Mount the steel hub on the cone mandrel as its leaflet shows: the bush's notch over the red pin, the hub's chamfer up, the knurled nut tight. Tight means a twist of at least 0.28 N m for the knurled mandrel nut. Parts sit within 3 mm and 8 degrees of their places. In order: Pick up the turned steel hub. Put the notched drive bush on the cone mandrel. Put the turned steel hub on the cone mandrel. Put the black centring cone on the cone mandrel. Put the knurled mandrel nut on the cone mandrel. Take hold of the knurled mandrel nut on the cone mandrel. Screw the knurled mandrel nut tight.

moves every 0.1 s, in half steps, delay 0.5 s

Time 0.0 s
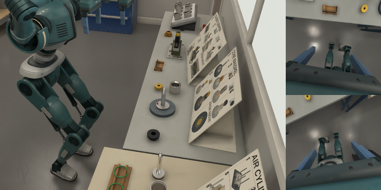C537 R444625535500600500473500404110e397583477 L478640598501600499472500404110e462598671

hold
B504499500
B513497500
B526494501
B538491501
B549488501
B556486501
B560485502
B561485502
B559485502
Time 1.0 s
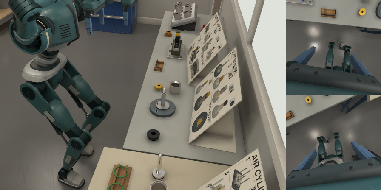C537 R453625531501600500473500404110e406582472 L486640593501600499472500404110e471598667

B555486502
B547488501
B537491501
B526494501
B514497500
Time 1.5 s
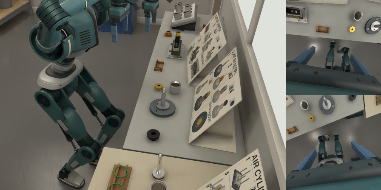C537 R482625514500600500474500404110e435583456 L515640577501600499473500404110e498598651

hold
hold
hold
hold
hold
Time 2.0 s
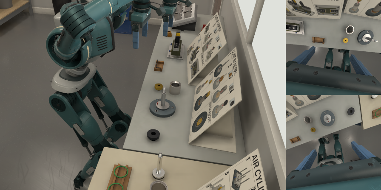C537 R499625505500600500474500403110e452583447 L531640568500600500473500404110e515598642

hold
R501502502500500500470 L501500504500500500462
R514512510 L501504523500496500500
R530526521 L503510548500490500500
R546540534500498500500 L506514575500484500500
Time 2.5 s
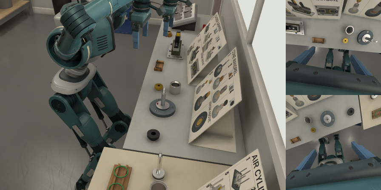C537 R498625506500600500474500403110e451583447 L531640569501600499473500404110e514598642

R559550543 L508516593500480500500
R564556547e560506544 L507518603500480500500e453538578
R565558548500498500500e561508549 L509520606500480500500e447542575
R568558549 L507518605501478502500e447546568
R570558550 L508518607501478502500e445552562
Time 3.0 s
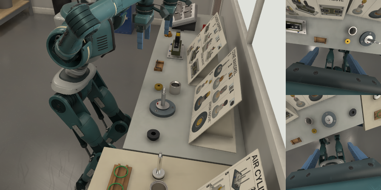C537 R502629508500600500474500403084e454583448 L531641576501600499478500402085e513600646

R569558548 L509520606500478500500e444552553
R567560547501498497500 L509520606500478500500e444550546
R565562548 L508518607502478499500
R563566545500498500500 L509518606503478501500
R557576539500498500500 L509518606501478502500
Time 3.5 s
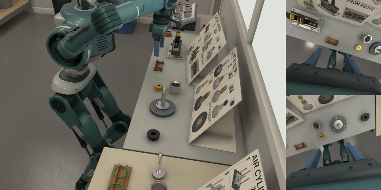C537 R522646522499600500476500403080e475587463 L534647607500600499500499400072e498614670

R548582533 L510518603500480500500
R531576523501498497500 L509516590502482499500
R520570513 L506514579502484499500
R514566507500498500500e515530516 L508512574502484499500
R508572505500498500500 L508514586500482500500
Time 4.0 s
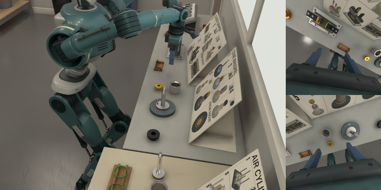C537 R537661534499600500477500403080e487595475 L537651633500600499518499402072e486625679

R505576504 L510516599501480502500
R503564501 L509518606503478501500
R502544499 L509518606502478499500
R500522500 L509518606502478499500
R498508501 L511520608502478499500
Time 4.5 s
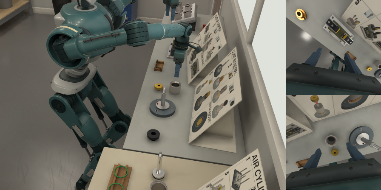C537 R544683538500600500479500402080e495608484 L539656659501600499536499407072e475634683

L512522607502478499500
L512528602502478499500
L512546595502478499500
L509566580502478499500
L507586558502478499500
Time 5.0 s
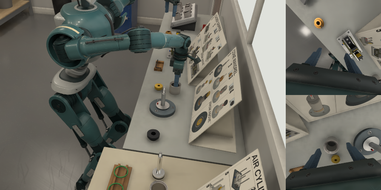C537 R544694539500600500479500402080e497614484 L541661685500600500552500415072e472636684

L506598534500478500500
L505598516500480500500
L504590502502482499500
L502572499502484499500
L501552497499488498500
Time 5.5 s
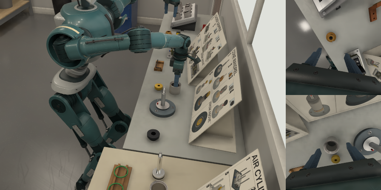C537 R544694539500600500479500402080e497614484 L543676711500600499570500429072e474635683

L502528499
hold
hold
hold
R497514507 L499514503
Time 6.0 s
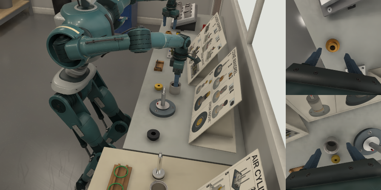C537 R544693539500600500479500402080e497614484 L544696713499600500580501440072e475635683

R496528512 L498530508
R496536512 L497534507
R495538508 L498526504
R497534502 L500514500
R500524500
R501512502
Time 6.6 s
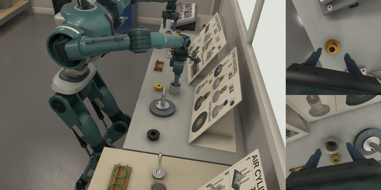C537 R544694539500600500479500402080e497614485 L544700713500600499581499441072e475635683

R500504500
R500500500
hold
R500500500500500500460 L500500500500500500460
R500500500500498500460 L500500500500500500460
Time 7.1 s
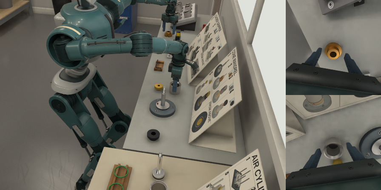C537 R543703541500600500479500402080e499619486 L543705714500600500581500441072e477635683

R500500500500498500460 L500500500500500500460
R500500500500500500460 L500500500500500500460
R500500500500502500460 L500500500500500500460
R500500500500500500490 L500500500500500500460
R500500500500500500490 L500500500500500500490
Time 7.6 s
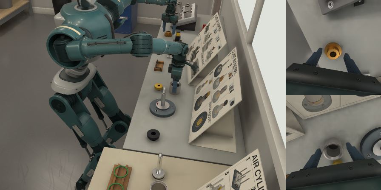C537 R543704541500600500480500402070e499620487 L543705714500600500581500441060e477635683

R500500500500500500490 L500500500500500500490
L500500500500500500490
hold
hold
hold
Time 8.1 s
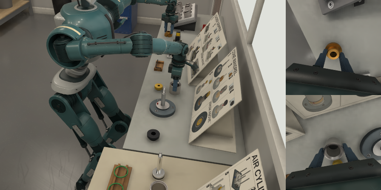C537 R543704541500600500480500402058e499620486 L543705714500600500581500441039e476635683

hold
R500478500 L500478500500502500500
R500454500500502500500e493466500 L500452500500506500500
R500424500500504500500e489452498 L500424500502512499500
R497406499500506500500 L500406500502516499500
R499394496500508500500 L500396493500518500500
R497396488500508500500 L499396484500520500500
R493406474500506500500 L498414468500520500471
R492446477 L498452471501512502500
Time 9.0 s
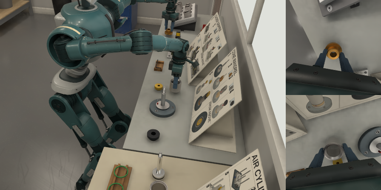C537 R543698541500600500479500402058e498617486 L544699714500600500579500438039e475635683

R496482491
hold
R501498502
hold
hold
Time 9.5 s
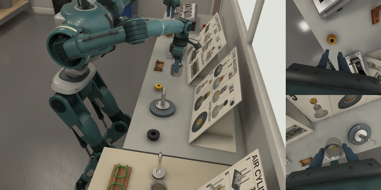C537 R542673537500600500473500404058e493604482 L543674709501600500567499426023e474634684

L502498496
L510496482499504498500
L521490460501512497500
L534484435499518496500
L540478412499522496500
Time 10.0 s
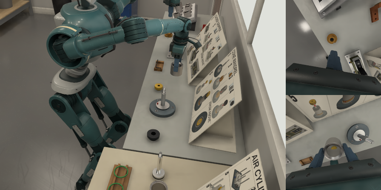C537 R542673537500600500473500404058e493603481 L543674709500600500567500426000e474634684

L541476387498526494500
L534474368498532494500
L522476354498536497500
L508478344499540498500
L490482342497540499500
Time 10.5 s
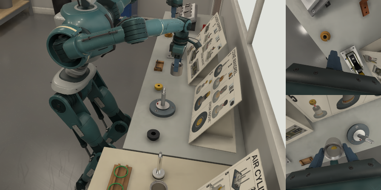C537 R542673537500600500473500404058e493603481 L549671698502600500560499420000e475633683

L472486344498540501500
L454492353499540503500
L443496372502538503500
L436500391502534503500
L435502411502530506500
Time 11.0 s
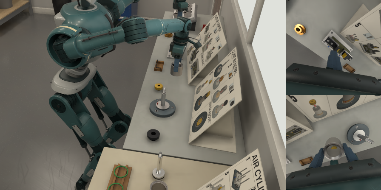C537 R542673537500600500473500404058e493603481 L555665660506600498531496405000e481631681

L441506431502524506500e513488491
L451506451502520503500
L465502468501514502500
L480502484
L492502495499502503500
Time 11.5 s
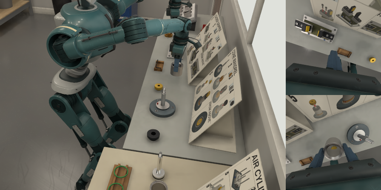C537 R542673537500600500473500404058e493603481 L541664625503600498498499400000e488629678

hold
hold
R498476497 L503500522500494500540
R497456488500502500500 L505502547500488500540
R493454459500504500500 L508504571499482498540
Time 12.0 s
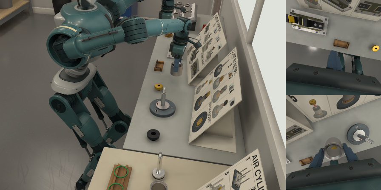C537 R542673537500600500473500404058e493603481 L532665616501600500484500401000e490627677

R486466428500506500500 L511506586500476500540
R482480407500508500500 L512508595500474500540
R479488399500510500500e460488424 L511508601502472499540
R480494401500510500500e457492427 L512508602502472499537
R482496399500508500500e455498431 L512508602500474500500
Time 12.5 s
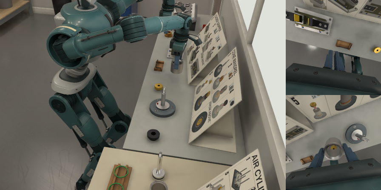C537 R542667535500600500472500404058e491601480 L532665622500600500490500401012e487629679

R483498397501508502500e454504432 L513508604500472500500
R481496398501508502500e451506436 L512506602502472499500
R481496398500510500500e450506442 L513506604502472499500
R481498398498510501500e451510446 L513508604502474499500
R481496398498508501500e451512451 L514508603502474499500
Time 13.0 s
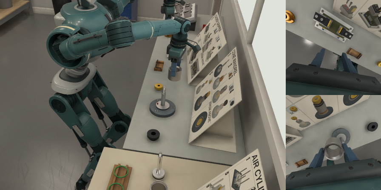C537 R537664509500600500465500406058e482598461 L536667649500600500515500401057e473633684

R481496398500508500500e448514453 L514508603500472500500
R481498398500508500500e449514459 L514510603500472500500
R481498398500510500500e453516464 L513514601502472499500
R484496398500510500500e455516467 L515528596502472499500
R482496399500508500500e461516473 L513544589503472501500
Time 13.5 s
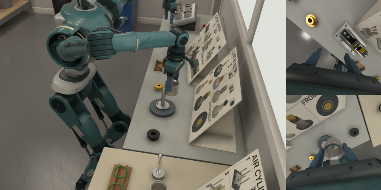C537 R532664481500600500457500410058e468600444 L539669677500600499539499408072e467635685

R483498408498508501500e467514479 L511568569503474501500
R486498416498508501500e472514483 L509586547502474499500
R488496434500506500500e482510488 L506590524502474499500
R491496453500504500500e486506493 L504584509502476499500
R496496476e493502497 L503568501501482497500
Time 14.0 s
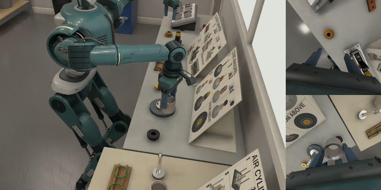C537 R527664453500600501450501414058e455604433 L542675704500600499562499422072e470634684

Re497500499 L502548499499488498500
L500524500
L500508500500498500500
hold
L500500500
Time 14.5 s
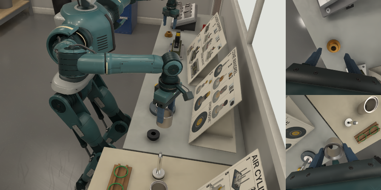C537 R524664435500600500445500416058e448608429 L544696713499600500578501438072e475634683

hold
hold
hold
R499494503
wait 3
L500512500
L500524500
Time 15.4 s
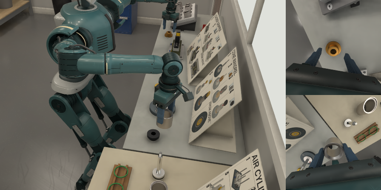C537 R524664435500600500445500416058e448608429 L544701713500600500581500441072e475634683

L498526501
L498522501
hold
L500504500
hold
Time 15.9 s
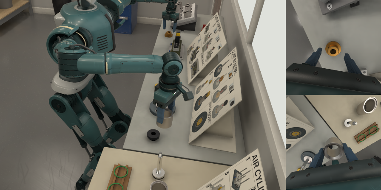C537 R524664435500600500445500416058e448608429 L544702713500600500581500441072e476634683

hold
L500500500500500500460
L500500500500500500460
L500500500500500500460
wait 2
L498500501500500500460
L498500501500500500460
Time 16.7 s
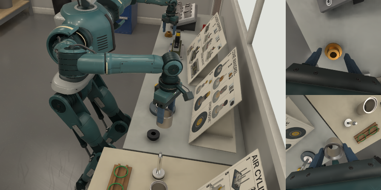C537 R524664435500600500445500416058e448608429 L544706713500600500581500441072e477635683

L500500500500500500460
L500500500500500500460
hold
hold
hold
L501476502500502500500
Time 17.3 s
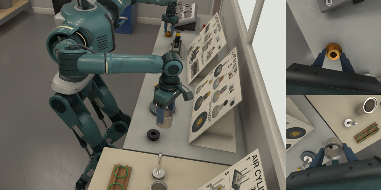C537 R524664435500600500445500416058e448608429 L544706713500600500581500441041e477635683

L501450502500506500500
L500422500499512498500
L499400498499518498500
L499390491502520499500
L499392479502522499500
L498404456500522500500
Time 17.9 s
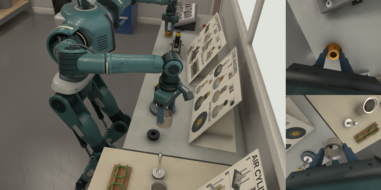C537 R524664435500600500445500416058e448608429 L544703713500600500580500440039e476634683

L497420430500522500500
L498446408500522500500e488506500
L495470393499522503500e489510502
L495488386498522501500e491508501
R500496500e499500498 L495496386498524501500e496504501
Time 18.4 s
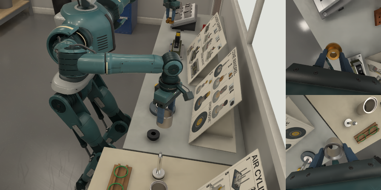C537 R524664435500600500445500416058e448608429 L544677710501600500568500427039e473633684

Re500492500 L494500385498524501500
L496500383500522500500
L494502385498522501500
L494502385498522501500
L496502383498522501500
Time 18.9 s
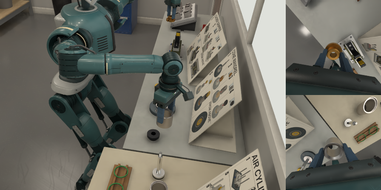C537 R524664435500600500445500416058e448608429 L542667681500600500550500414039e470635684

L495500386498522501500
L495500386498522501500
L496500388500522500500
L496500388500522500500e561480472
L493500387498522501500e565476467
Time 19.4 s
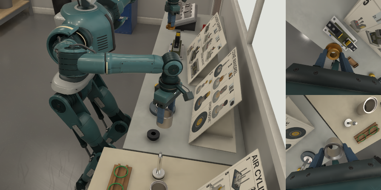C537 R524664435500600500445500416058e448607429 L541668653500600501534501406039e474633684

L493498387497522499500e568476461
L496500388498522501500e574474449
L496500388500522500500
L497498390500522500500
L494500389498522501500
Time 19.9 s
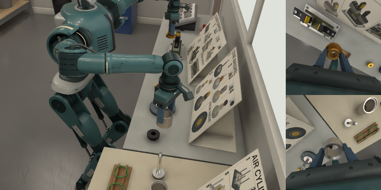C537 R524664435500600500445500416058e448607429 L540668623500600501514501401039e488629678

L496500391497522499500
L497498390499522498500e561480415
L497498390500522500500e556478406
L496498388500522500500e550482401
L497498390499522498500
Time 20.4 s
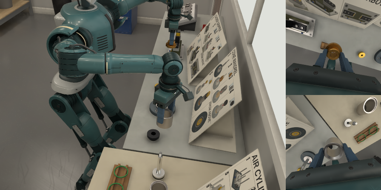C537 R524664435500600500445500416058e448607429 L539668593500600501493501400039e508623664

L497498390499522498500
L497498390497522499500
L497498390498522501500
L497498390500522500500
L498498394499522498500e502492396
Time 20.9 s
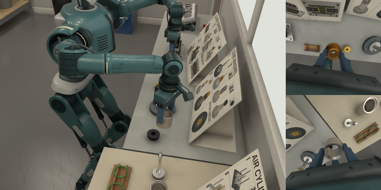C537 R524664435500600500445500416058e448608429 L537669559500600501471501404039e526618634

L498498406499518498500
L500498426499514498500
L499498448499510498500
L501496476497506499500
L501496494
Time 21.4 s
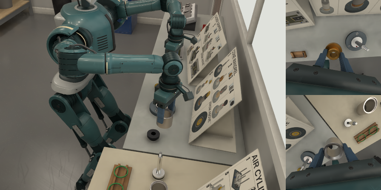C537 R524664435500600500445500416058e448607429 L536669532499600501454500411039e530618610

hold
hold
L488500482
L475500459502498499500
L465502442502496499500
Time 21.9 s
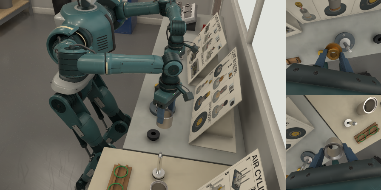C537 R524664435500600500445500416058e448607429 L535669517500600500445500417039e528618593

L461504437500496500500
L470520450
L483534473
L493538490
L496534498
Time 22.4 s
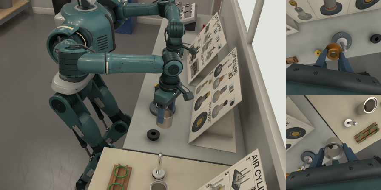C537 R524664435500600500445500416058e448607429 L532670512500600500446500416039e527618589

L498528501
L501522502
L501518502
L498516501
L498510501
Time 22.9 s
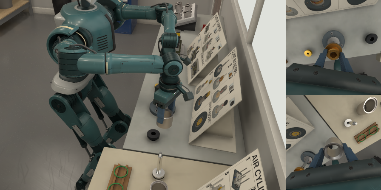C537 R524664435500600500445500416058e448607429 L526677502500600500447500415039e524621578

hold
hold
hold
hold
hold
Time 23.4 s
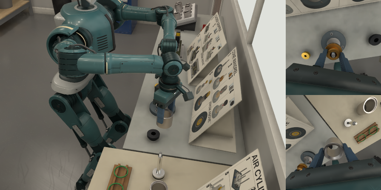C537 R524664435500600500445500416058e448607429 L526684503500600500447500415039e525625578

L501496502
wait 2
L501520502
L501544502
L501554502
L501552502
L501540502
L501528502
L501520502
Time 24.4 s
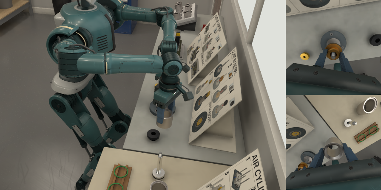C537 R524664435500600500445500416058e448607429 L526687503499600500447500415039e525626578

L501518502
L501512502
hold
hold
L501504502500498500518
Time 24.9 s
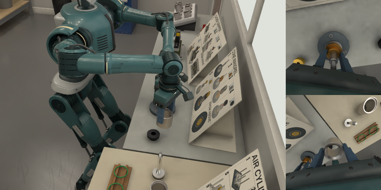C537 R524664435500600500445500416058e448607429 L526698503500600500447500415039e525632578

hold
L500502500500500500500
hold
hold
hold
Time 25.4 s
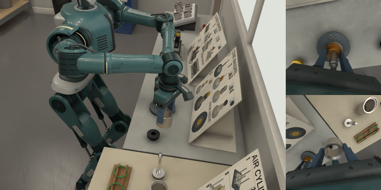C537 R524664435500600500445500416058e448607429 L526700503500600500447500415040e525633578

L498476501
R499496503 L498448501500498500500
R498496523500496500500 L500422500500496500500
R498498549500490500500 L501406504500494500500
R499500572499484498500 L506404524500494500500
R499500589500482500500 L514412548500492500500
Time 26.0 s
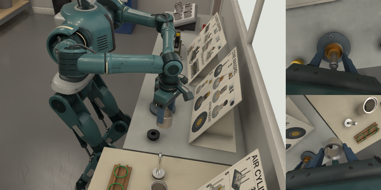C537 R524664435500600500445500416058e448607429 L527700503500600500447500415057e525634578

R498500599500480500500e523482516 L523444576500492500500
R498500604500478500500e528480520 L529476596500492500500
R498502606500478500500e532482524 L532494608500492500500
R497502605500480500500e537484528 L532498608501492502500e510494603
R497502598500480500500e539484530 L532500608501492502500
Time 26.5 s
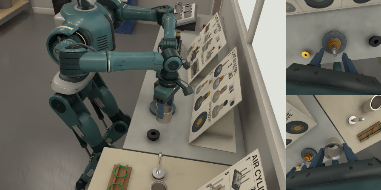C537 R523665446500600500453500412058e450606430 L528678506500600500451500413057e526621584

R498500585500482500500e536486529 L533500605503494501500
R499500568503486501500e531490525 L534500607502494499500
R500498548502490499500e522492519 L531500606500492500500
R499498524 L531500606500492500500
L533500605501492502500
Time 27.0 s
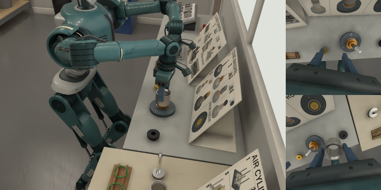C537 R523666472500600499469499405058e457602436 L535672529500600499457499410057e530619605

L533500605501492502500
L533500605502492499500
L531500599502494499500
L527500590500494500500
L523500571500494500500
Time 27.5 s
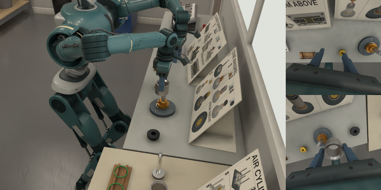C537 R523667488500600500480500402058e464600441 L544672558500600499463500407057e527620632

L517500551e478496529
L507500526e490494511
hold
hold
hold
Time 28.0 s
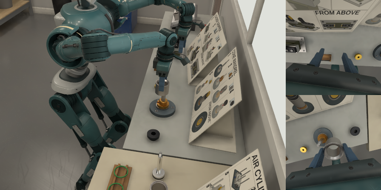C537 R523667488501600500480500402058e464600441 L553672585500600500470500405057e518623652

hold
R504498521
R510500544
R515500567
R515506574
R510530556e538502537
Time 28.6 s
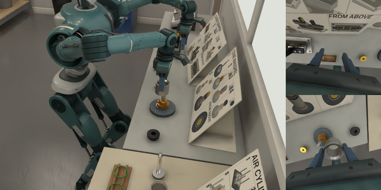C537 R523667488501600500480500402058e464600441 L556672592500600500471500404057e515623656

R505554530500500500500e530514524
R502566511e523524509
R501566502e518528502
R500554500e514522503
R499544498e511518502
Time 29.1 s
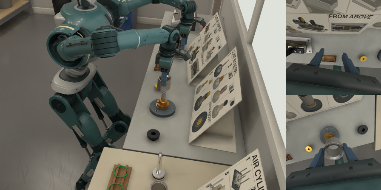C537 R526669502500600500480500402058e474599450 L556672592500600500471500404057e515623656

R497530499
R499522498
R500520500
R500520500
R500520500
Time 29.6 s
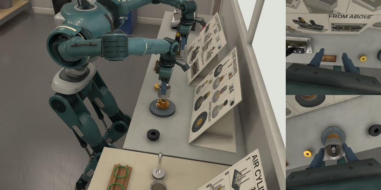C537 R527684504500600500480500402058e478605451 L556672592500600500471500404057e515623656

R498516501
R500508500
hold
hold
R499504498500500500517
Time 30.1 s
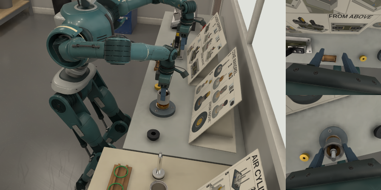C537 R527693504500600500480500402058e480609451 L556672592500600500471500404057e515623656

hold
hold
hold
hold
hold
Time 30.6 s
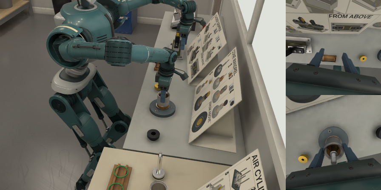C537 R527694504500600500480500402058e481610452 L555672592500600500471500404057e515623656

R500476500
R500450500
R498426497
R497414488e471460492
R490422459e456462476
R485440429
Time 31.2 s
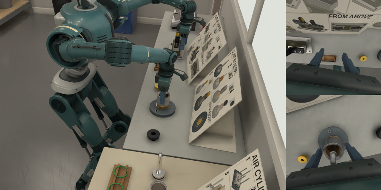C537 R527695504500600500480500402075e480609451 L556672592500600500471500404057e515623656

R478468407
R477490395
R476502394
R476504394e436520453
R477516398e441522460
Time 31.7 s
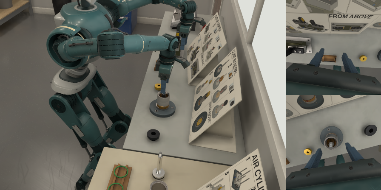C537 R526676500501600500480500402075e473602448 L556672592500600500471500404057e515623656

R478534404e448530465
R483564423e467546471
R487586444e483556478
R494594468
R500588488500500500500
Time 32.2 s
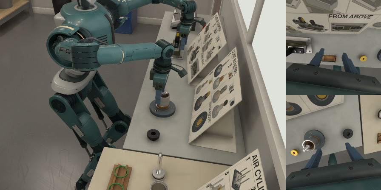C537 R520673473501600500480500402075e456605433 L556672592500600500471500404057e515623656

R499572498
R500550500
R500526500
hold
R500500500
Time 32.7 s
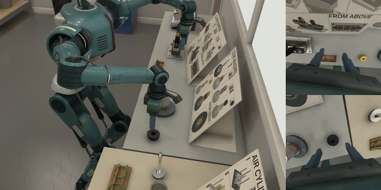C537 R515690455500600500480500402075e447617426 L555672592500600500471500404057e515623656

hold
hold
hold
hold
hold
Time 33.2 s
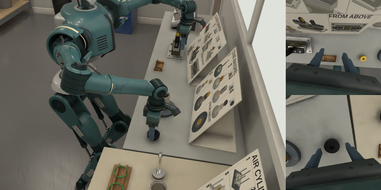C537 R515702454500600500480500402075e450621426 L556672592500600500471500404057e515623656

hold
R502516503
R502528506
R502532506e507518500
R501524504e503524498
R498514501e502514499
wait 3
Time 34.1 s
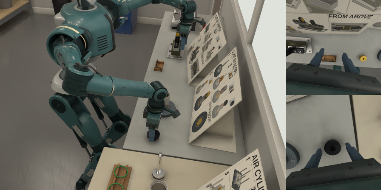C537 R516706455500600500480500402075e451623426 L556672592500600500471500404057e515623656

R500500500500500500460
R500500500500500500460
R500500500500500500460
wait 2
R500500500500500500460
R500500500500500500460
R500500500500500500460
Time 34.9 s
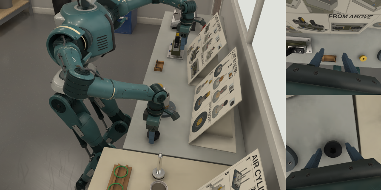C537 R515708455500600500480500402075e451625426 L556672592500600500471500404057e515623656

R500500500500500500490
R500500500500500500490
R500500500500500500490
hold
hold
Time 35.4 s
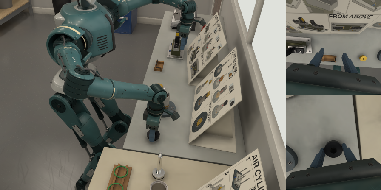C537 R515708455500600500480500402054e451625426 L556672592500600500471500404057e515623656

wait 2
R500478500
R500452500
R503426501
R501408502
R502396506
R504398517e494460506
R509406539
R514418562
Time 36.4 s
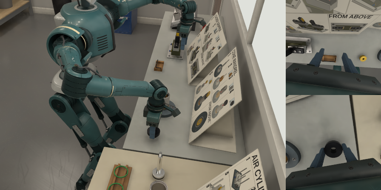C537 R515700455500600500480500402054e449622426 L556672592500600500471500404057e515623656

R519448581
R522472593
R522492596e559474540
R521500587
R515502567
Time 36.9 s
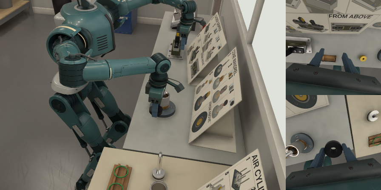C537 R517676461500600500480500402054e448614427 L555672592500600500471500404057e515623656

R511504546
R506500524
hold
R500498500
hold
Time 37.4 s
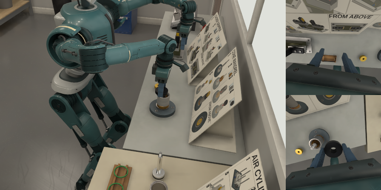C537 R523671486500600500480500402054e465607438 L556672592500600500471500404057e515623656

hold
hold
R505500523
R509502547
R512504566
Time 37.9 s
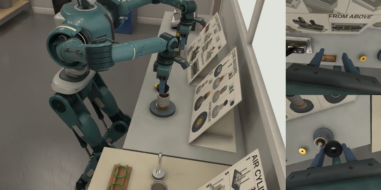C537 R524672489500600500480500402054e467607440 L556672592500600500471500404057e515623656

R513510568e541492545
R509524547
R503538519499500498500
R499540503
R500534500500500500500
R500526500
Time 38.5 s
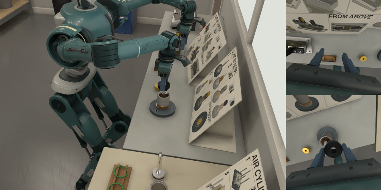C537 R525673498500600500480500402054e472607444 L556672592500600500471500404057e515623656

R500524500
R500522500
R500522500
R500522500
R500520500
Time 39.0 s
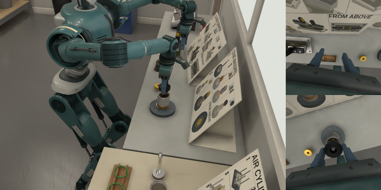C537 R527682504500600500480500402054e478610449 L556672592500600500471500404057e515623656

hold
hold
hold
R502506499500500500517
hold
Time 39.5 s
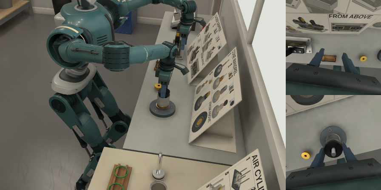C537 R526688504500600500480500402054e479612449 L556672592500600500471500404057e515623656

hold
hold
hold
hold
R500478500
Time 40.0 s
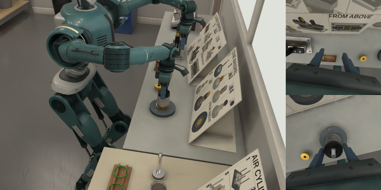C537 R527690504500600500480500402064e479613449 L555672592500600500471500404057e515623656

R499454503e491472501
R497432514
R496426534
R494442564
R493466588
R490488602e539482570
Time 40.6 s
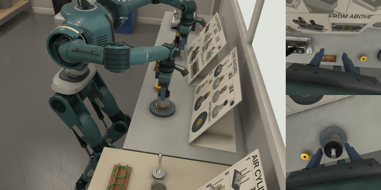C537 R527688504500600500480500402071e479613449 L556672592500600500471500404057e515623656

R488502603e539490575
R491522599e540500579
R492542591
R493568569
R495588547
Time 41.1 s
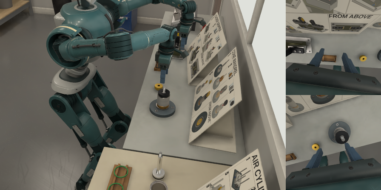C537 R525673517500600500480500402071e482605456 L555672592500600500471500404057e515623656

R499594524
R501588509
R500570500
R499548498
R500524500
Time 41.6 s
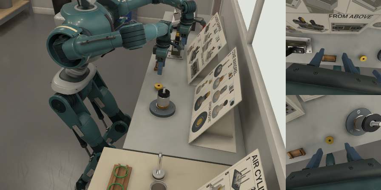C537 R523681542500600499480499402071e492606475 L556672592500600500471500404057e515623656

R500508500
hold
hold
R499516503
R498532504e505512511
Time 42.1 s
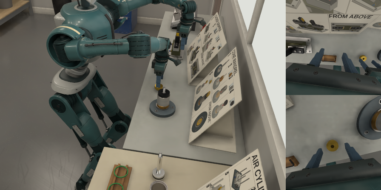C537 R523702545500600500480500402071e497618480 L556672592500600500471500404057e515623656

R498536504
R498528504
hold
R498504501
R500500500
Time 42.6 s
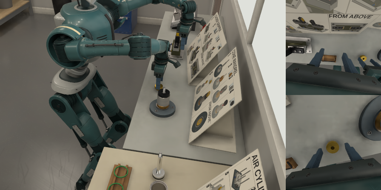C537 R522705545500600500480500402071e497619480 L555672592500600500471500404057e515623656

hold
R500500500500500500460
R500500500500500500460
R500500500500500500460
R500500500500500500460
R500500500500500500460
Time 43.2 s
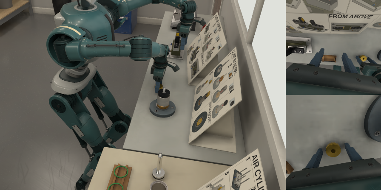C537 R522710546500600500480500402071e498621482 L556672592500600500471500404057e515623656

R500500500500500500460
R500500500500500500490
R500500500500500500490
R500500500500500500490
hold
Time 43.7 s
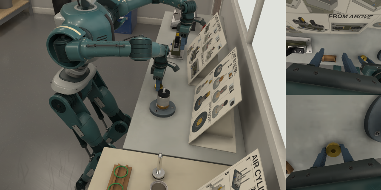C537 R522710546500600500480500402043e498621482 L556672592500600500471500404057e515623656

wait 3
R500480500500498500500
R500458500500496500500
R501436502500490500500
R500422500498484501500
R501410497500478500500
R500406493500476500500
R501410476500476500500e478454474
R502416458500478500500
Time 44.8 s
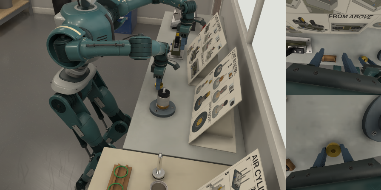C537 R522706546500600500481500402043e498619481 L556672592500600500471500404057e515623656

R502436437500478500500
R502458422498478501500 L500500500
R501480418499478503500
R501494425501480502500
R502502441500486500500
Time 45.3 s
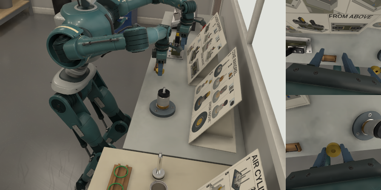C537 R522683544500600500501500400043e493608476 L556672592500600500471500404057e515623656

R502504458500490500500
R501502480
R500500493
hold
hold
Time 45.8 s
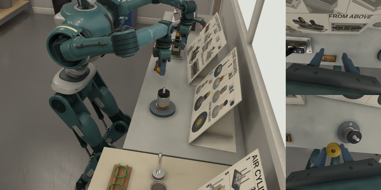C537 R523673524500600500521500402043e485606459 L556672592500600500471500404057e515623656

R506500480e491492494
R512502459e484500479
R514502445e480508470
R514504441
R512512456
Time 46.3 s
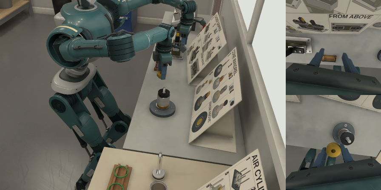C537 R523674519500600500525500403043e482607455 L556672592500600500471500404057e515623656

R506518477
R503518491497500499500
R501512497
R498510501
R498512501
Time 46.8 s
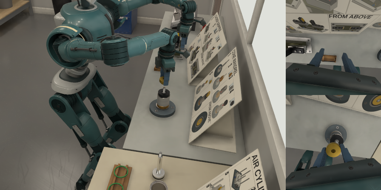C537 R526675507500600500525500403043e478608449 L556672592500600500471500404057e515623656

R501516502
R501518502
R501518502
R501516502
R501508502
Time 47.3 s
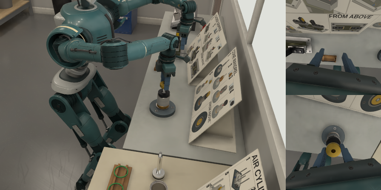C537 R526679505500600499525499403043e478610448 L556672592500600500471500404057e515623656

hold
hold
R501506502502546499500
R501506502502590499500e499488506
R501504502500610500500
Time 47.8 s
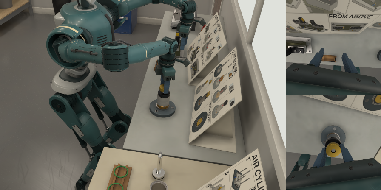C537 R526683504500600499525499403043e479612448 L555672592500600500471500404057e515623656

R501504502500612500500
R501504502500612500500e500484507
R501504502499612498500
R501504502499610498500
R502504503500612500500e499482510
R502504503502612499500
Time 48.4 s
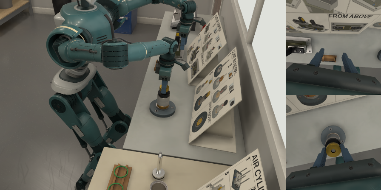C537 R526683504500600500464500407042e478610449 L555672592500600500471500404057e515623656

R502504503501612497500
R502504503499612498500
R502504503499612498500e500476514
R502504503499612498500
R502504503499612498500
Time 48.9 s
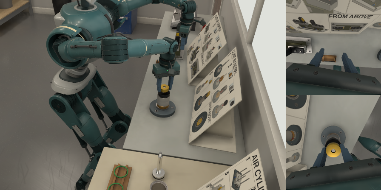C537 R526683504500600499402500482042e478605451 L555672592500600500471500404057e515623656

R502504503499610498500e498474518
R502504503499610498500
R501504502499612498500e501490509
R501502502499614498500
R501502502499614498500e503504501
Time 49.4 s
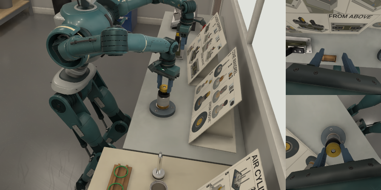C537 R526683504499600500427500568042e478600454 L555672592500600500471500404057e515623656

R501502502497612499500
R501502502500612500500e502500503
R501502502500610500500e502498503
R501502502500612500500e503504501
R501502502500612500500e502500503
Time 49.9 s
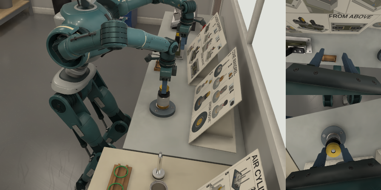C537 R526683504500600500529500596042e477596456 L555672592500600500471500404057e515623656

R501502502500612500500
R501502502498606501500
R501502502498566501500
R501502502500526500500
hold
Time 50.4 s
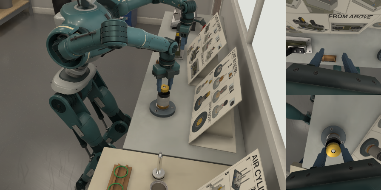C537 R526683504500600500594500535042e477596456 L555672592500600500471500404057e515623656

hold
R501502502500500500511
hold
hold
hold
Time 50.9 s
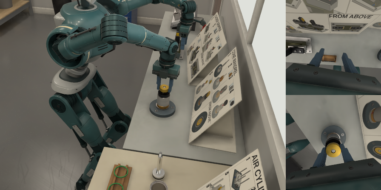C537 R526683504500600500594500466042e477593459 L555672592500600500471500404057e515623656

R499500498500492500500
R500500500500456500500
R500500500500416500500
R500500500500398500500
R500500500501396502500
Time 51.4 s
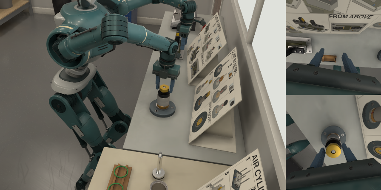C537 R527684505500600500594500465053e477593459 L556672592500600500471500404057e515623656

R500502500501394502500
R502502499500394500500
R499500498500394500500
R499500498500394500500e500516488
R500500500500394500500
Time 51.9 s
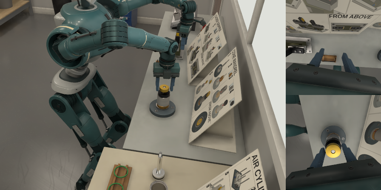C537 R527683505500600499599500516053e477597456 L556672592500600500471500404057e515623656

R501500502501394502500
R500500500501394502500
R500500500500394500500e499514491
R500500500500394500500
R500500500501394502500
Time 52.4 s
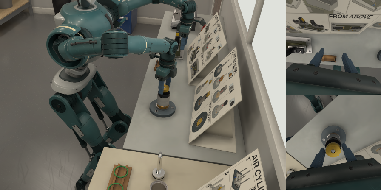C537 R526684504500600499542501591053e478603452 L556672592500600500471500404057e515623656

R502500499501394502500
R500502500501396502500e498508494
R500500500500396500500
R500500500500394500500
R500500500501392502500
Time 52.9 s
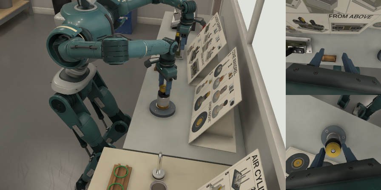C537 R526684505500600499447501585053e478608450 L555672592500600500471500404057e515623656

R500500500501394502500
R500500500500394500500e499510496
R500500500500394500500
R500500500500394500500
R500500500501394502500e501510497
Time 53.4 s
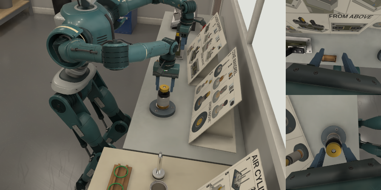C537 R526684505500600500400500493053e479613448 L556672592500600500471500404057e515623656

R500500500501394502500
R500500500500402500500
R500502500500440500500
R500502500500476500500
hold
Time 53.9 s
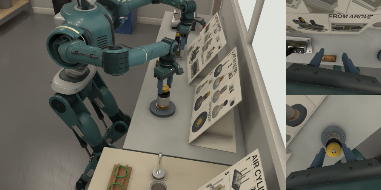C537 R527683505500600500442500419053e479616447 L556672592500600500471500404057e515623656

hold
R500498500500502500479
hold
R500500500
hold
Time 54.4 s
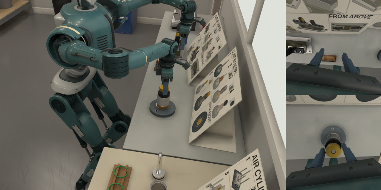C537 R527684504500600500505500400053e479618446 L556672592500600500471500404057e515623656

hold
hold
R500500500500508500500
R500500500500544500500e499488503
R500500500500582500500
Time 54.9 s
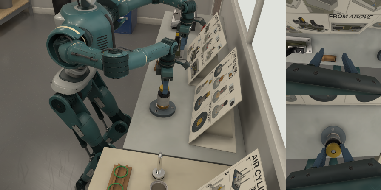C537 R527684504500600500505500400043e479618446 L556672592500600500471500404057e515623656

R500500500500600500500
R500500500500606500500
R500500500500608500500
R501500502499606498500e499482506
R501500502499606498500
R501500502500606500500
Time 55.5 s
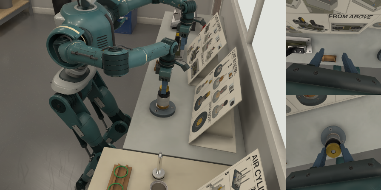C537 R527684504500600500474500403043e479616447 L556672592500600500471500404057e515623656

R501500502500606500500
R501500502499606498500e500484507
R502500503499608498500
R502500503499606498500
R502500503499604498500e500482507
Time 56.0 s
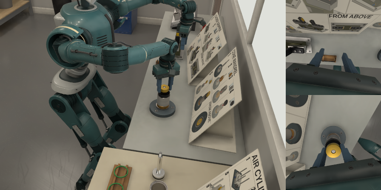C537 R526684504500600500405500468043e478613448 L555672592500600500471500404057e515623656

R504500502499606498500
R504500502499606498500
R504500502499606498500
R504500502499608498500e499476513
R504500502497606499500
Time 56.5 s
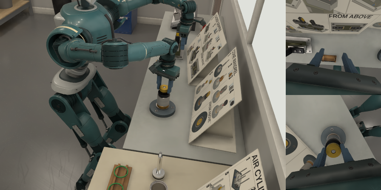C537 R526684504499600500421500561043e478610449 L555672592500600500471500404057e515623656

R503500501497606499500
R503500501497606499500
R503500501497606499500
R503500501497606499500e500474519
R503500501497606499500
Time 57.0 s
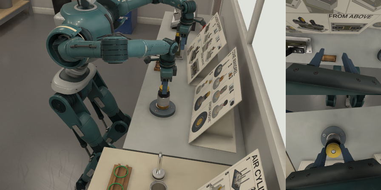C537 R526684504500600501517499599043e478604451 L555672592500600500471500404057e515623656

R502500499498604501500
R502500499498606501500
R502500499498598501500
R500500500498562501500
R500500500500524500500
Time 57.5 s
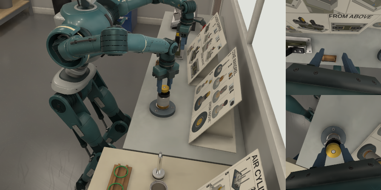C537 R526684505500600501587499549043e477600454 L555672592500600500471500404057e515623656

hold
hold
R500500500500500500510
hold
hold
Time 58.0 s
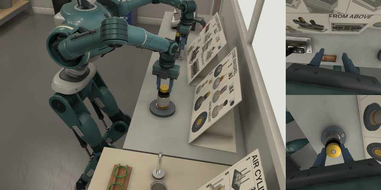C537 R526684505500600500594500466043e477595458 L556672592500600500471500404057e515623656

hold
R500500500500492500500
R500500500500456500500
R500500500500416500500e502516489
R500500500500398500500
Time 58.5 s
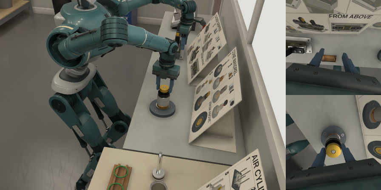C537 R526684505500600500594500465053e477594458 L556672592500600500471500404057e515623656

R500502500501396502500
R500500500501394502500
R500500500500394500500
R502500499500394500500
R500500500500394500500e502516492
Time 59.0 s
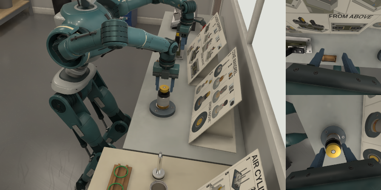C537 R527684505501600500600499497053e477596456 L556672592500600500471500404057e515623656

R500500500500394500500
R500500500500394500500
R500502500501394502500
R502500499501394502500e500514493
R500500500500394500500
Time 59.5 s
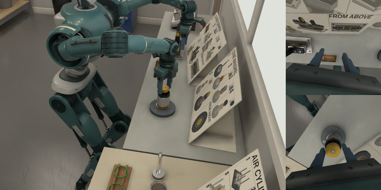C537 R527684505500600500558500581053e478603452 L556672592500600500471500404057e515623656

R500500500500394500500
R500500500500394500500
R500500500501394502500e500514493
R500500500501394502500
R500500500501394502500
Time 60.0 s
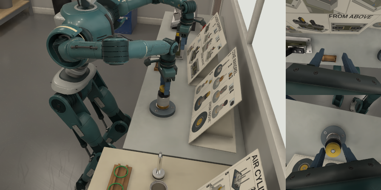C537 R527684505500600500465500594053e478608450 L556672592500600500471500404057e515623656

R500500500500394500500e499510496
R500500500500394500500
R500500500500394500500
R500502500501394502500
R500500500501394502500e501508497
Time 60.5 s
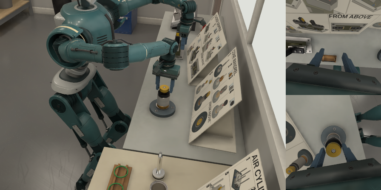C537 R526684505500600500403500523053e479612448 L556672592500600500471500404057e515623656

R500500500500394500500
R500500500500396500500
R500500500501402502500
R502500499500438500500
R500500500500476500500
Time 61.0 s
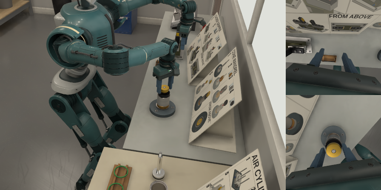C537 R526684505500600500427500432053e479616447 L556672592500600500471500404057e515623656

hold
R500500500
R500500500500502500479
hold
R500500500
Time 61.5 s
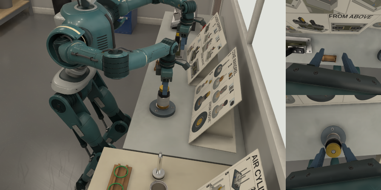C537 R527684504500600500503500400053e479618446 L556672592500600500471500404057e515623656

hold
R500500500500506500500
R500500500499544498500e501488504
R500500500499584498500
R500500500500602500500
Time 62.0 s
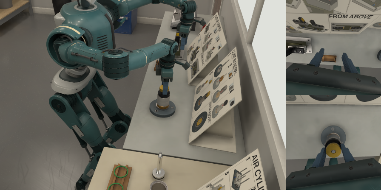C537 R526684504500600500505500400044e479618446 L556672592500600500471500404057e515623656

R500500500500604500500
R501500502499606498500e499482506
R501500502499608498500
R501500502500608500500
R501500502500606500500
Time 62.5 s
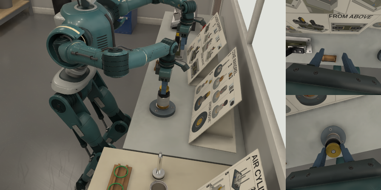C537 R526684504500600500474500404044e479617446 L556672592500600500471500404057e515623656

R501500502500604500500e499482506
R501500502500606500500
R501500502499606498500
R501500502499606498500
R501500502499606498500
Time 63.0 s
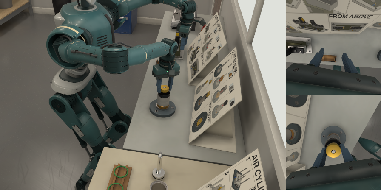C537 R526684504500600500402500478044e478613447 L555672592500600500471500404057e515623656

R503500501499606498500e501484509
R503500501499606498500
R503500501499606498500
R503500501497606499500e502480513
R503500501497606499500
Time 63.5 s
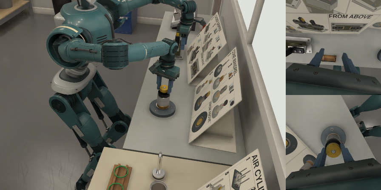C537 R526684504500600500421500561044e478610449 L556672592500600500471500404057e515623656

R503500501497606499500
R503500501497606499500e501476516
R503500501497606499500
R503500501497606499500
R503500501498606501500
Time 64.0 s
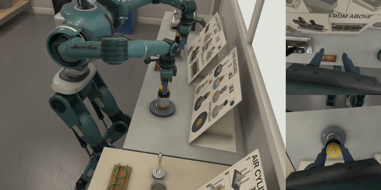C537 R526684504500600501507499600044e478606450 L555672592500600500471500404057e515623656

R503500501498606501500e500474522
R501500502498606501500
R500500500498598501500
R500500500498562501500
R500500500498524501500
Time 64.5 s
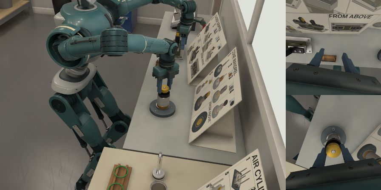C537 R526684504500600500587499549044e478601453 L555672592500600500471500404057e515623656

hold
hold
R500500500500500500510
hold
hold
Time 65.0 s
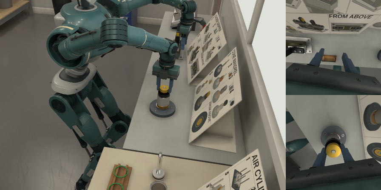C537 R526684504500600500595500468044e477595458 L556672592500600500471500404057e515623656

R500500500
R500500500500492500500
R500500500500456500500
R500500500501416502500
R500500500501398502500
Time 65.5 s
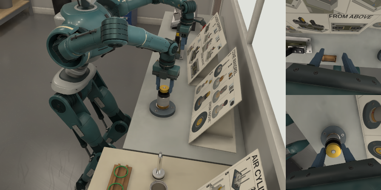C537 R526684504500600500594499465053e477595458 L556672592500600500471500404057e515623656

R500500500500394500500
R500500500500394500500
R502500499500394500500e502518489
R502502499500394500500
R500500500500394500500
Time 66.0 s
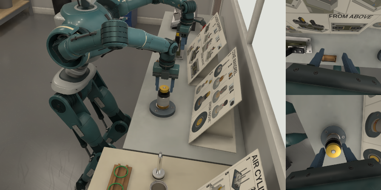C537 R526684505500600500600500496054e477597456 L556672592500600500471500404057e515623656

R500502500501396502500
R500500500501396502500e500514493
R500500500500394500500
R500500500500394500500
R500500500501394502500
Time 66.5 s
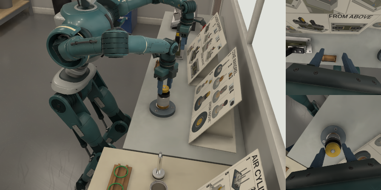C537 R527684504500600500558500581054e478603452 L556672592500600500471500404057e515623656

R500500500501394502500
R500500500500394500500e500512493
R500500500502394499500
R500500500500394500500
R500502500501394502500e501510497
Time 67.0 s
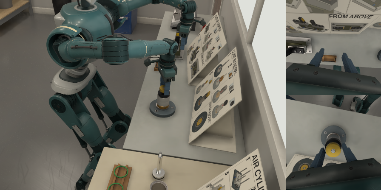C537 R526684505500600499465501594054e478608450 L555672592500600500471500404057e515623656

R500500500501394502500
R500500500500394500500
R500500500500394500500
R500500500500396500500
R500500500500394500500e502508499
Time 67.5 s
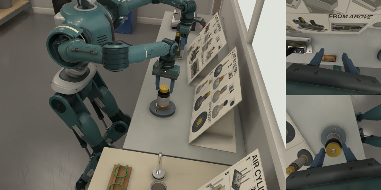C537 R526684505500600500403500523054e479612448 L556672592500600500471500404057e515623656

R499500498499394503500
R500500500499394503500
R500500500500402500500
R500500500500438500500
hold
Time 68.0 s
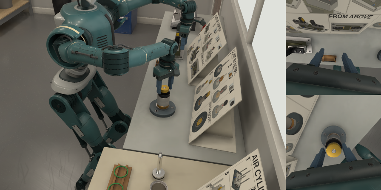C537 R527684505500600500427500432054e479616447 L556672592500600500471500404057e515623656

hold
R500500500500500500500
Re498492501
hold
hold
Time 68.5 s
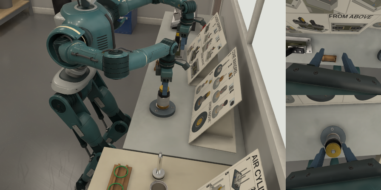C537 R526684504500600500504500400054e479618446 L556672592500600500471500404057e515623656

R500500500500500500478
hold
hold
hold
R500502500500508500500
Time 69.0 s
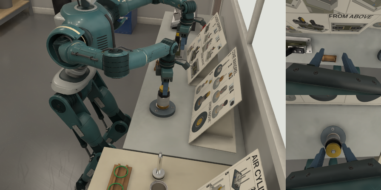C537 R526684505500600500505500400054e479617447 L556672592500600500471500404057e515623656

R500502500500544500500
R500502500500584500500
R500502500500602500500
R500502500500606500500e501488504
R501502502499606498500
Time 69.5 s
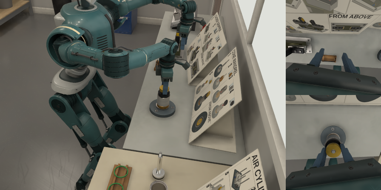C537 R526684504500600499505499400043e479617447 L556672592500600500471500404057e515623656

R501502502499606498500
R501502502499606498500
R501502502499606498500e499484506
R501502502499606498500
R501502502499606498500
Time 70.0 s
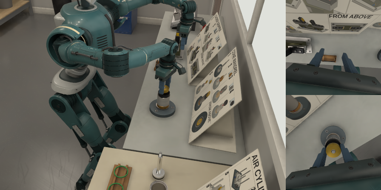C537 R526684504500600500431500427043e479615447 L555672592500600500471500404057e515623656

R502502503501606497500
R502502503501606497500e500482507
R502502503499606498500
R504502502499606498500
R504502502499606498500
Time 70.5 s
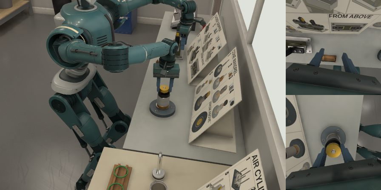C537 R526684504500600499400500507043e479613448 L555672592500600500471500404057e515623656

R504502502499606498500
R503502501498604497500e499480510
R503500501498606497500
R503500501497606499500
R503500501497606499500e501476516
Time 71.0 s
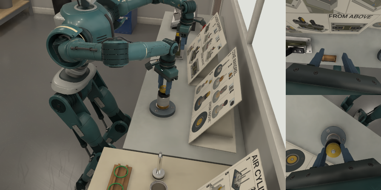C537 R526684504499600500459500591043e478608450 L555672592500600500471500404057e515623656

R503500501497606499500
R503500501497606499500
R503500501497606499500
R503500501498606501500
R502500499498606501500e500472522
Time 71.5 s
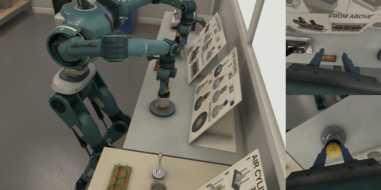C537 R526684504500600501544500590043e478605451 L555672592500600500471500404057e515623656

R500500500498598501500
R500500500498562501500
hold
R500500500500504500500
hold
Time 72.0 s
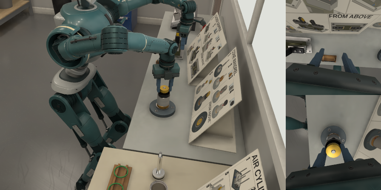C537 R526684505500600500599500512043e478599454 L555672592500600500471500404057e515623656

hold
R500500500500500500510
hold
hold
hold
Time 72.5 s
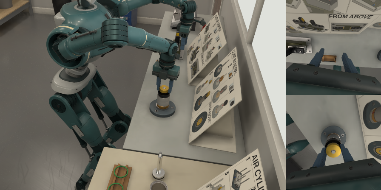C537 R526685504500600500594500466043e477595457 L556672592500600500471500404057e515623656

R500500500500492500500
R500500500500456500500
R500500500500418500500
R500502500501398502500
R502500499500394500500
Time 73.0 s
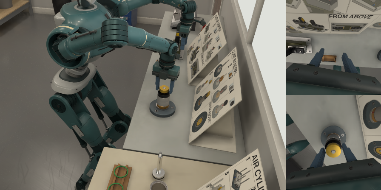C537 R526685504500600500594500465053e477595457 L556672592500600500471500404057e515623656

R500500500500394500500
R500500500500394500500
R500500500500394500500e502516492
R500500500500394500500
R500500500500392500500
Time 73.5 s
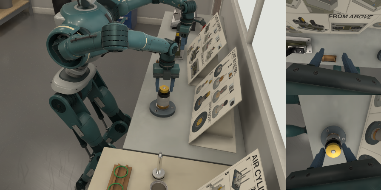C537 R526685505500600500599500516053e478599455 L556672592500600500471500404057e515623656

R499502498501394502500
R500500500501394502500
R500500500500394500500e502514496
R502500499500394500500
R500500500500396500500
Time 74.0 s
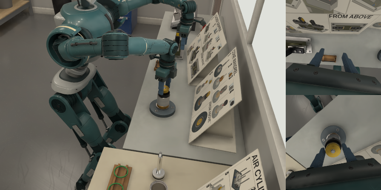C537 R527684505500600500533500595053e478606451 L556672592500600500471500404057e515623656

R500500500500396500500
R500500500500394500500e501510497
R500502500501394502500
R500500500501394502500
R500500500500394500500
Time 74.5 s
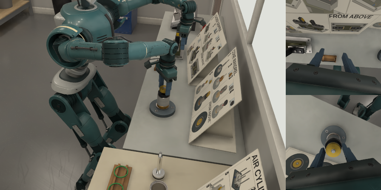C537 R526685504500600500447500585053e478609449 L556672592500600500471500404057e515623656

R500500500500394500500e501508497
R500500500501396502500
R500500500501394502500
R500500500500394500500
R500500500500394500500e503508501
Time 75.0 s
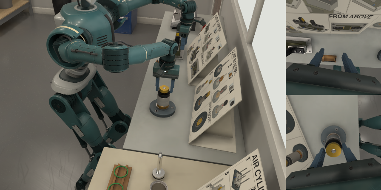C537 R526685504500600500400500493053e479614447 L556672592500600500471500404057e515623656

R500500500500394500500
R500500500500400500500
R500500500500438500500
R500500500498478501500
hold
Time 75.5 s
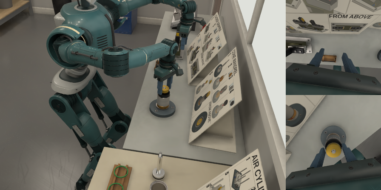C537 R526684504500600500450500414053e479617447 L556672592500600500471500404057e515623656

R500500500500500500500
R500500500500500500479
hold
hold
hold
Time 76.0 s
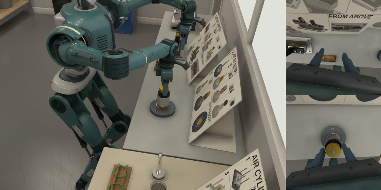C537 R526684504500600500505500400053e479618446 L556672592500600500471500404057e515623656

R500500500500508500500
R500500500502546499500e498490501
R500500500502588499500
R500500500500608500500
R500500500499612498500
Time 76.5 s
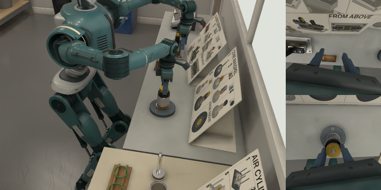C537 R526685504500600499505499400043e479618446 L556672592500600500471500404057e515623656

R501500502499612498500e501488504
R501500502499610498500
R501500502499612498500e499484506
R501500502499612498500
R501500502499612498500
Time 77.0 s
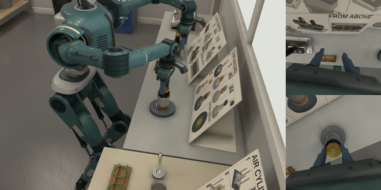C537 R526685504500600500453500412042e479617447 L556672592500600500471500404057e515623656

R501500502499612498500e499482506
R501500502499610498500
R501500502499612498500
R503500501499610498500
R503500501499610498500e499478510
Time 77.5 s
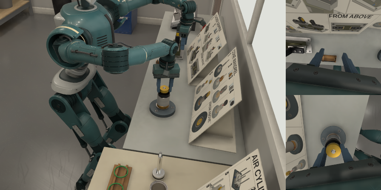C537 R526685504500600500400500505042e479613448 L555672592500600500471500404057e515623656

R503500501497612499500
R503500501497612499500
R503500501497614499500
R503500501496612498500
R503500501496612498500
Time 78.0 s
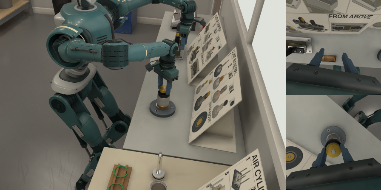C537 R526685504500600500444499583042e478610449 L555672592500600500471500404057e515623656

R503500501497612499500e501474516
R503500501497612499500
R503500501497610499500
R501500502498588501500
R502500499500562500500
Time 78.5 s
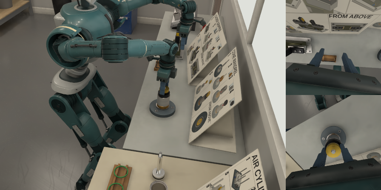C537 R526685504500600501543499590042e478605451 L555672592500600500471500404057e515623656

R501500502500534500500
hold
hold
R502500499500528500500
R502500499500550500500
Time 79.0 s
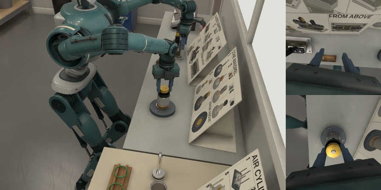C537 R526685504500600499598500518044e478600454 L555672592500600500471500404057e515623656

R502500499500538500500
R501500502
hold
hold
R501500502500504500518
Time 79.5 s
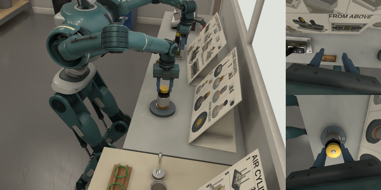C537 R526685505500600500600500496043e478599455 L556672592500600500471500404057e515623656

hold
hold
hold
R499500498
hold
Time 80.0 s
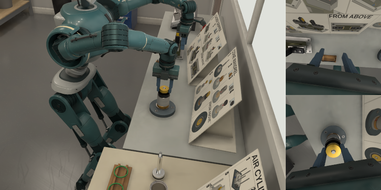C537 R526685504500600500598500482043e478598456 L556672592500600500471500404057e515623656

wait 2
R500476500e491484504
R499448498
R493424493
R484414482
R462428460
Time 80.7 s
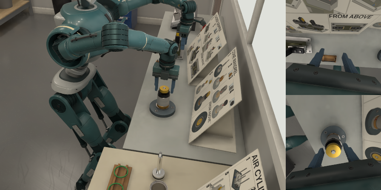C537 R526685505500600500598500480061e478598456 L556672592500600500471500404057e515623656

R445452441
R438474431
R439486432
R451494446
R466498462
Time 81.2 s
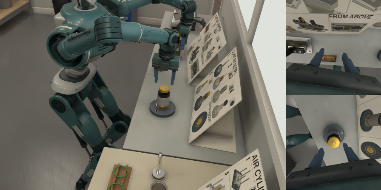C537 R525670503500600500598500480061e471591454 L556672592500600500471500404057e515623656

R482500480
hold
hold
hold
hold
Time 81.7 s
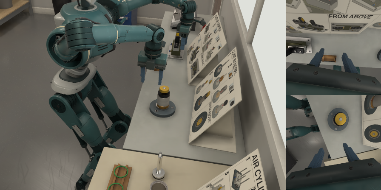C537 R510662486501600500598499480061e452591440 L555672592500600500471500404057e515623656

hold
hold
hold
hold
hold
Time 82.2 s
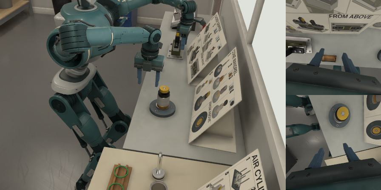C537 R508662484500600499598500480061e449592438 L556672592500600500471500404057e515623656

hold
hold
hold
hold
hold
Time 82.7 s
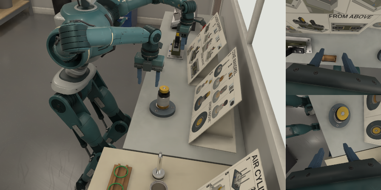C537 R508662484500600499598500480061e449592438 L556672592500600500471500404057e515623656

done
